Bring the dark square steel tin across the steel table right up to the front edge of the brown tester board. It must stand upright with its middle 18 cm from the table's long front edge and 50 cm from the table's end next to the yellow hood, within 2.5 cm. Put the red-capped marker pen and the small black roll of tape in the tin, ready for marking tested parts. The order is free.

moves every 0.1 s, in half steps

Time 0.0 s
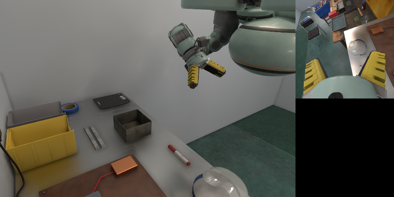C526 R552554398547565441414518452087e543540462

R500500500500500500460
R495510503498500501460
R489528509497500502460
R478550517495498503460
R470568524491498505462
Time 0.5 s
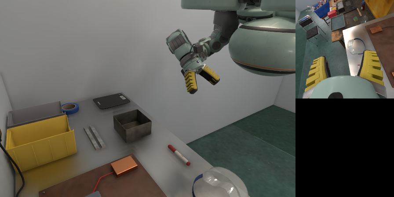C526 R549562401547564439414515451070e544545463

R464582530491498505500
R464586530489498504500
R461588532490496506500
R459588533490496506500e490548538
R461584529490498506500e486538540
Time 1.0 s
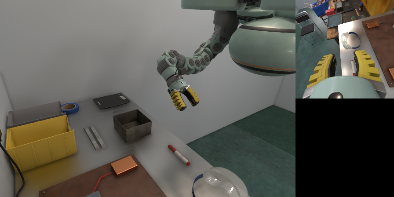C526 R539584409546559434415506447044e544561469

R464578530490498506500e476528543
R468564525491498505500e475522537
R474546519493498504500e479516528
R485526511
hold
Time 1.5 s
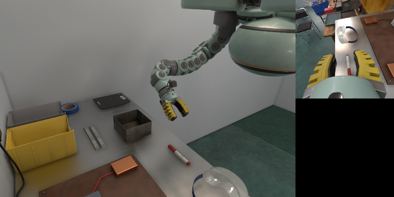C526 R533597413545557431416500445044e539566478

hold
hold
hold
R500504500
R500516500e503516501
R500530500e503532501
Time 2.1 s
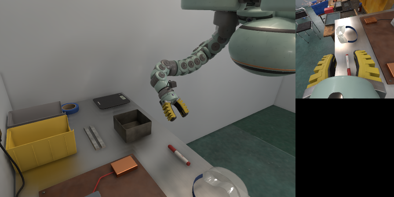C526 R532599413545557431416500446044e539568478

R502544499e502546499
R500552500e501550502
R500560500e499552503
R500554500e501550502
R500546500e503548501
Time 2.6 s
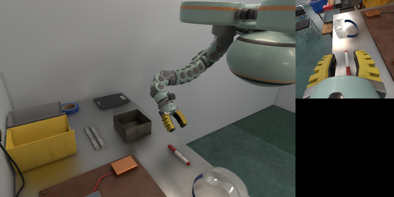C526 R532612413545557431416500446044e539581478

R500544500e503546501
R500548500e501546502
R500546500e501546502
R500546500e503546501
R500540500e503544501
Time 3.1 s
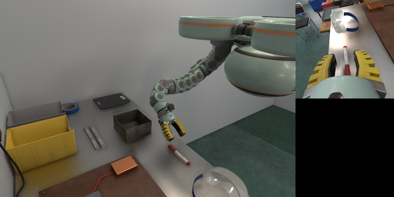C526 R532625413545557431416500446044e539593478

R500528500e503536498
R500512500e501520497
Re501502502
hold
hold
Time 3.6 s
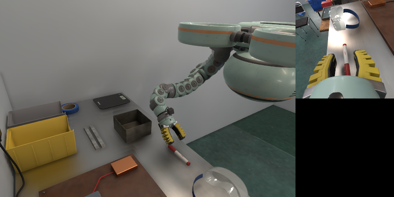C526 R533628413545557431416500446044e539597478

hold
hold
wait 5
R507520492498500501500
R513540483
R520556479
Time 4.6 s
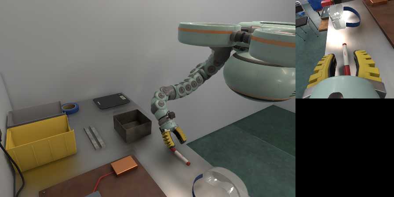C526 R535634411545556431416500445044e539599477

R518560478
R512552484
R504536491
R498518497
R499508498
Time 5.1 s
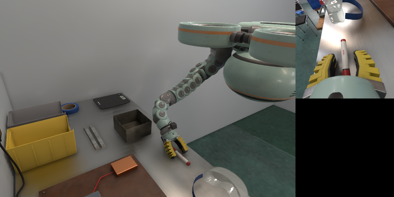C526 R536643408545556431416500446044e538602475

hold
R502500499500500500464
hold
hold
hold
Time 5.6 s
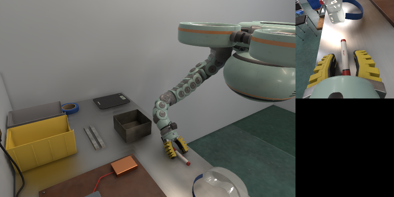C526 R537643408545556431416500446042e538602475

hold
hold
hold
hold
hold
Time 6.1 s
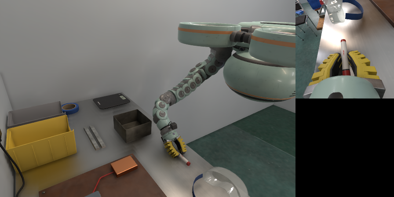C526 R537643408545556431416500446015e538602475

hold
hold
hold
R500480500500498500500
R500454500
R500428500e509470504
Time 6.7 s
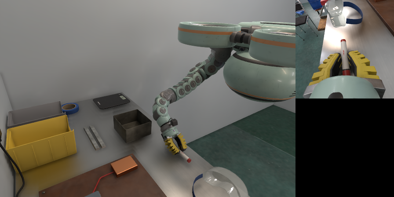C526 R537637408545557431417499445015e538600475

R501414502
R501408502
R493408504502502499500
R479416516505508501500
R460426530509516504500
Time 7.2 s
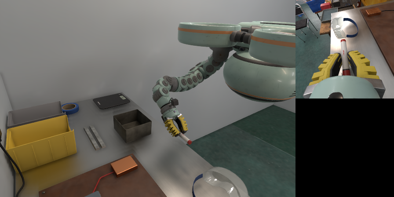C526 R534614410541559430414500449015e540589477

R440454544513524506500e496472516
R429480550518528508500e495486512
R425494554518530508500e493500504
R425498554520530507500e486500503
R425500554522530506500e477490513
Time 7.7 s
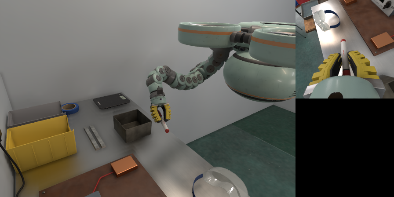C526 R515609424519571433404500473015e538585480

R422500554522530506500e469480522
R421496555521532504500e464468534
R423496555520532502500e463462540
R423500558522532501500
R423504558521530500500
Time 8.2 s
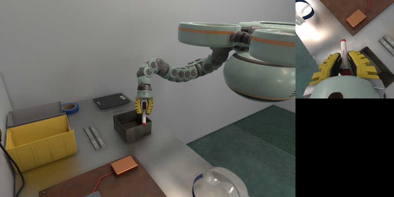C526 R495609438500584446400501501015e529577488

R427516553519530501500
R429526550518530499500
R446530538515522498500
R463526528512516500500
R482516513
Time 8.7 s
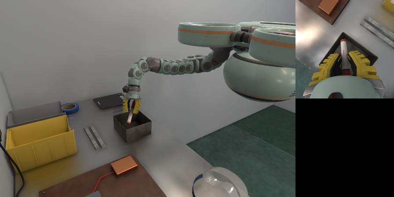C526 R480616449491590458402500521015e520570492

hold
R500500500500500500500
hold
hold
hold
R502520499
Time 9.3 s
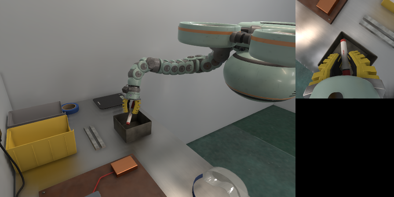C526 R480616449491590458402500521015e520570492

R504544500500498500500
R505564501
R503574501
R500574500
R499568498
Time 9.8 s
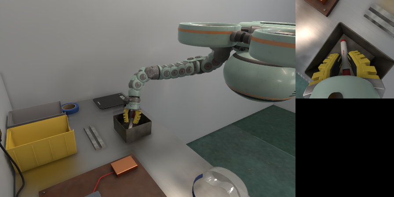C526 R481632449492590458402501520015e520578491

R500552500
R500536500
R497528499
R497524499501500502517
R500514500
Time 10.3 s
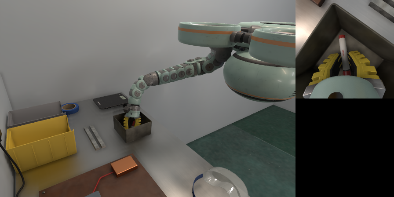C526 R480642449491590458402500520015e520583490

hold
R501502502
hold
hold
R500500500
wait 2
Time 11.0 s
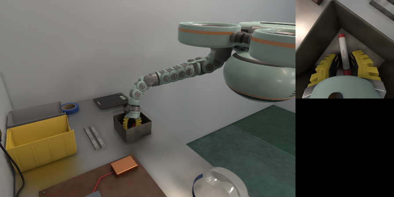C526 R480643449491590458402499520032e520583490

R500478500
R500454500
R498428501
R498414501499500498508
R497408506496504498500e501468513
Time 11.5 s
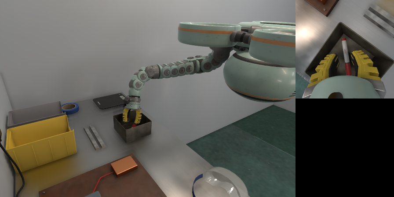C526 R480627449491590458402500521032e520576492

R495414512492508498500e508482518
R498446524485516497500e511508531
R495476535479522496500e518534536
R495496544475526496500e523554535
R494500542474528499500
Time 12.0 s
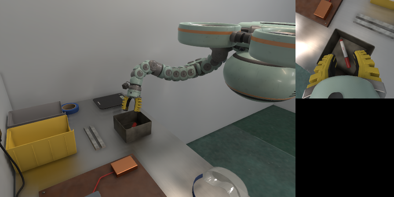C526 R479616457484583446407506537042e524580499

R493500543474530499500
R492500542475530501500
R492500542476530502500
R493500541476530502500
R493500541477528504500
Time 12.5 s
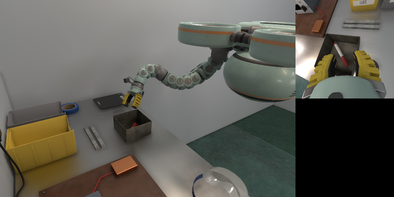C526 R477616468467569435421517558042e532592503

R493502536480526505500
R494502529484522504500
R497500518490514503500
R499500510495508503500
R499500503
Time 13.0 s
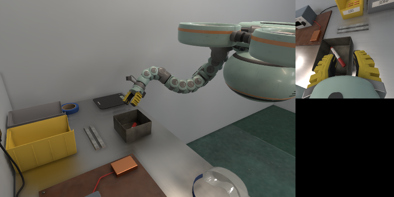C526 R476616474455560434429521567042e537598503

hold
hold
R497520495
R494542490
R489556485500502500500
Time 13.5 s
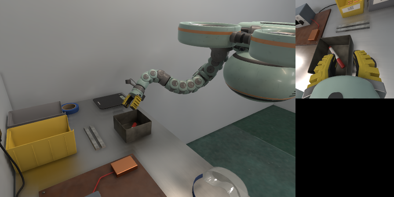C526 R475621472456561434429521567042e538600503

R488556486
R491548492
R494536497
R499520498
hold
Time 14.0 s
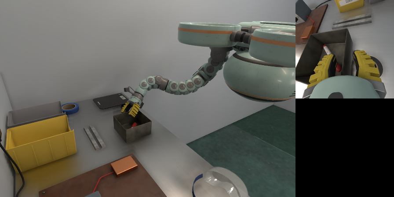C526 R473631470455561434429521568042e538604504

R500500500
R498500501500500500460
R498500501500500500460
R500500500500500500460
hold
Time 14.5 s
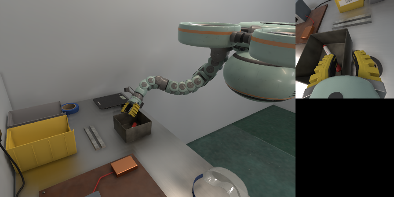C526 R473631470455561434429521568038e538604504

R500500500500500500460
R500500500
hold
hold
hold
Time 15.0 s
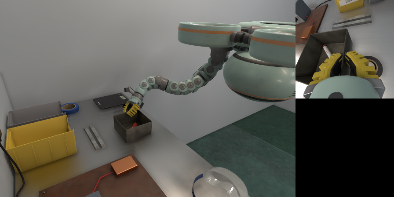C526 R473631470455561434429521568004e538604504

hold
hold
hold
R499482498
R501460497
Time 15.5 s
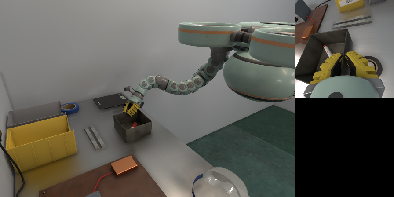C526 R474629470455561435429520568003e538604503

R509444483
R521444465
R534462439
R545484421
R551498416
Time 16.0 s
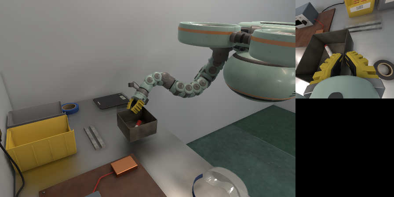C526 R482620457455561435429520568003e543600491

R553500415e549508428
R551498416e548506435
R551498416e552502438
R553498415e551498441
R553498415
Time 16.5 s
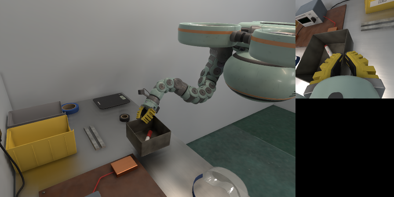C526 R496619435455561435430520568003e557601473

R552498417
R551500420
R549506424
R544512431e535508473
R533516449e525512483
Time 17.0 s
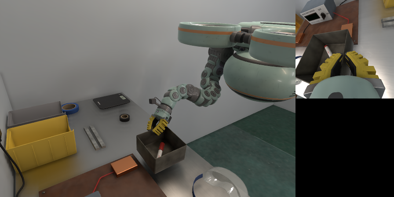C526 R508621415455561435430520568003e569601462

R524516466e517512490
R512510484
hold
R498498501
hold
R500500500
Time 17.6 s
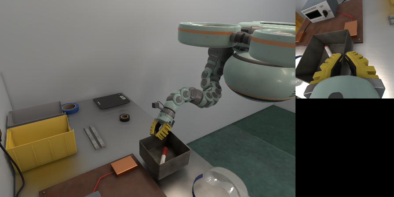C526 R511623412455561435429521568003e571602461

R498512501
R498524501
R501526502
R502522499497500499500
R502518499
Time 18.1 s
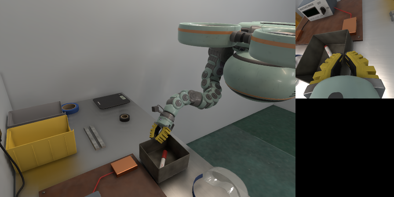C526 R510629412455561435430521568003e571605462

R500514500
R500508500
hold
R500500500
hold
R500500500502500499526
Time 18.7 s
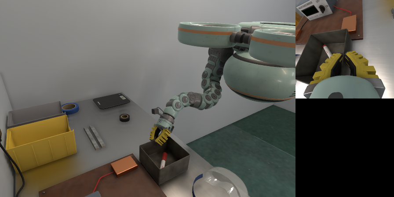C526 R511631412455560434430521568003e572606462

hold
hold
hold
hold
hold
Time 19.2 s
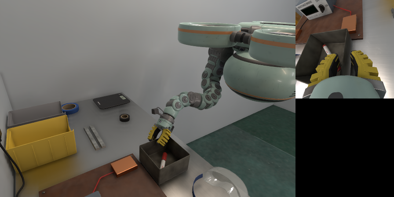C526 R511631412455561435430521568033e571606462

hold
hold
R500480500
R499458503500500500540
R493440511500502500540
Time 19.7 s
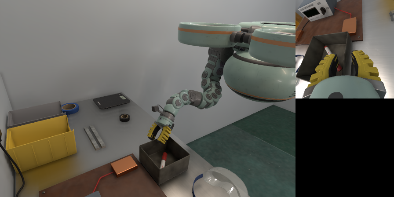C526 R510626413455561435430521568034e571604461

R484440528501504502540
R470462556503508505540
R460494578504510507540
R453512591506512506540
R451518592506512506500e472524539
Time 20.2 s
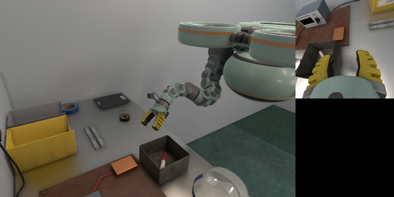C526 R502619428448560439434517573058e568601465

R453516591504512507500e469526543
R451514592504512507500
R453514591506512506500
R453516591506512506500
R455516590505510504500
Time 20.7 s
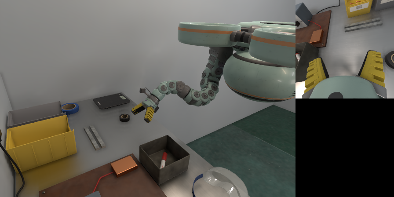C526 R489623452438559448442510581082e560607476

R453514591505510504500
R451514592506512506500
R453514591506512506500e470516556
R457514587506512506500
R459512581506512506500
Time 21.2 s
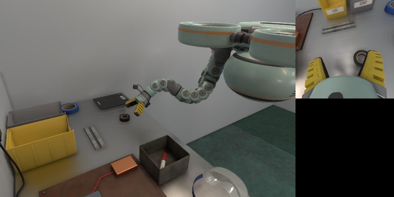C526 R477627476431558458450503587082e551610490

R469508562503508505500
R480506541502504503500
R491504521
R498502508500502500500
hold
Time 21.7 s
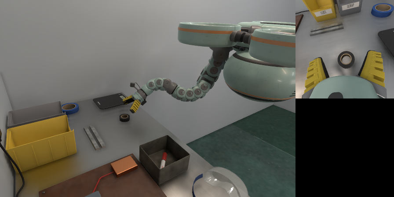C526 R471629486427557462453501589082e548611497

hold
hold
hold
R492518493
R483538487
R478554482
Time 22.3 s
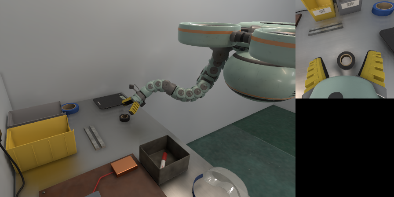C526 R470633484427557462454501589082e547612497

R478558485
R485550490
R494536497
R497520499
hold
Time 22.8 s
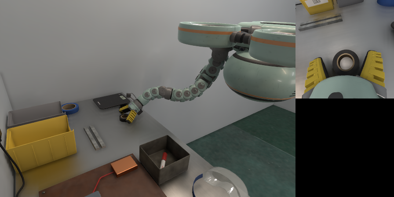C526 R466644482428557462454501589082e545615499

R500500500
R501500502500500500469
hold
hold
hold
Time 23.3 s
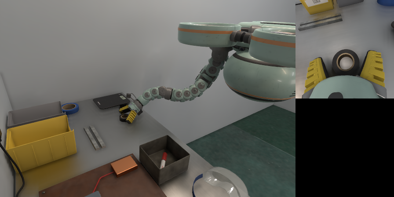C526 R466644482427557462454501589080e545615499

hold
hold
hold
R501500497
hold
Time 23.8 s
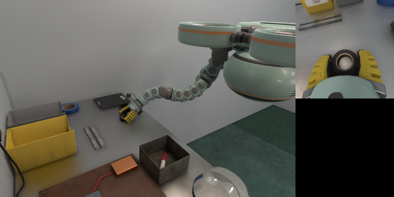C526 R466644482427557462454500589057e545615499

hold
R500500500500500500490
hold
hold
hold
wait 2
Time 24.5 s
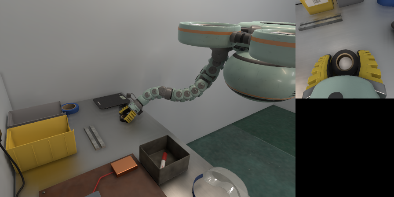C526 R466644482427557462454500589057e545615499

hold
hold
R500478500
R500454500
R499432498
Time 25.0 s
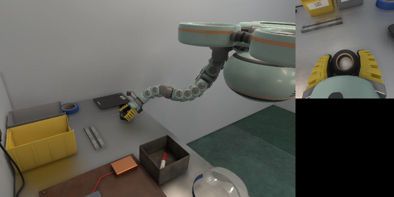C526 R466639482427557462454500589057e545613498

R498418497
R501410495e484462488
R505410488501496497500
R518426462503490494500
R531444438506482490500
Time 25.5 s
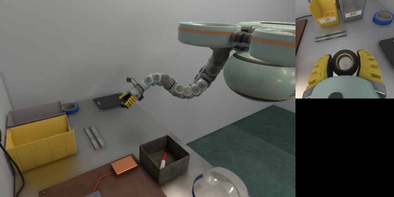C526 R468618479429559460451500587057e543603493

R544470420508478486500
R549490412510476485500
R550502407512474484500
R552502406512474484500
R551500408513474486500
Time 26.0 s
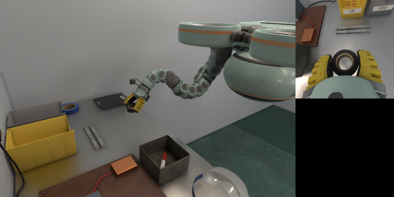C526 R481614456447570453434500575057e545597481

R551500408512474489500
R551500408512474489500
R552502410514474488500
R551500411514474488500
R550500409513474490500
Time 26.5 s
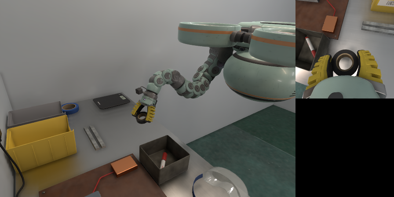C526 R495614432466581452418500557057e547590469

R551502408513474490500
R553504407514474492500e492472466
R552506410514474492500e482470464
R552508410514474492500e483470459
R550510414515476494500e485464449
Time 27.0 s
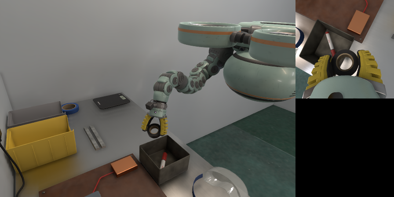C526 R509617408484589458406500535057e544582459

R546508416513478495500e491456443
R537504433510482497500e496456449
R526500453506488499500e499458462
R514500476503494498500
R504498491500498500500
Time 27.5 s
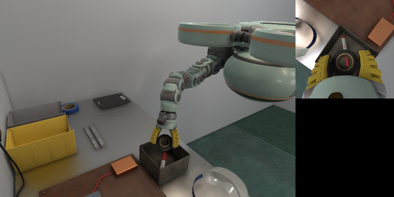C526 R518618393492593465402500522057e543571447

hold
hold
R501516502
R505534504
R506552503
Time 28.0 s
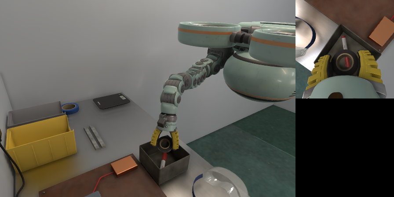C526 R518622394492593465402500522057e543574448

R503560501
R499558498
R500550500
R499536498
R498526501
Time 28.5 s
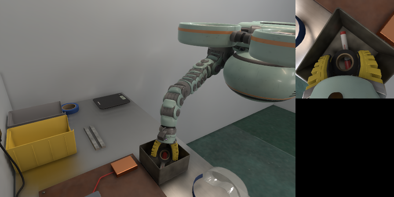C526 R519636394492593465402500522057e544579447

R499520498
R500522500500500500513
R500514500
R501506502
hold
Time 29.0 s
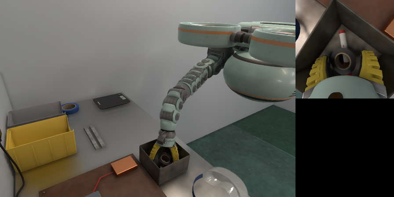C526 R519639394492593464402500522071e544580446

hold
hold
hold
hold
R500480500
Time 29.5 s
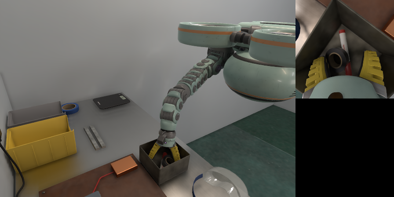C526 R519639394492593464402500522073e544580447

R500456500
R499432498
R500420500499500498507
R500416504496498500500e497468515
R501422509488498502500e502486527
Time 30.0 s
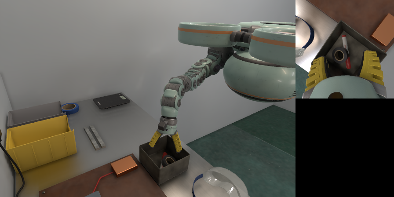C526 R519622394492592463402500522073e544575449

R505440513480498505500e519518533
R507464517475498505500
R506474519473500506500
R505472520469500506500
R504472523466500508500
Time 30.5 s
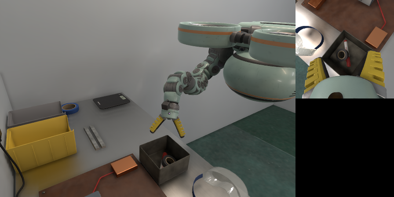C526 R520610398487580442402500521081e553583456

R505474525467500507500
R505478520472500507500
R502482512478500506500
R502490508486500503500
Re501512502
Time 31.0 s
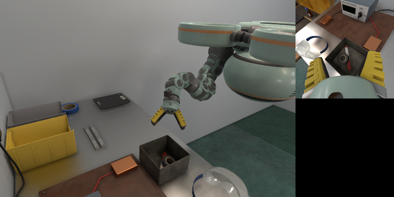C526 R521604403483564425402500522081e562589458

hold
hold
hold
hold
hold
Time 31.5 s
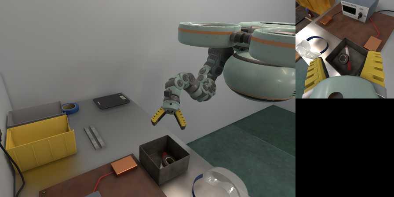C526 R521604403484564425402500522081e562590458

hold
hold
hold
hold
hold
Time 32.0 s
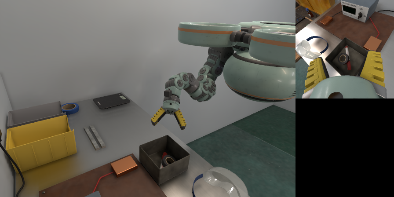C526 R521604403484564425402500522081e562590458

done
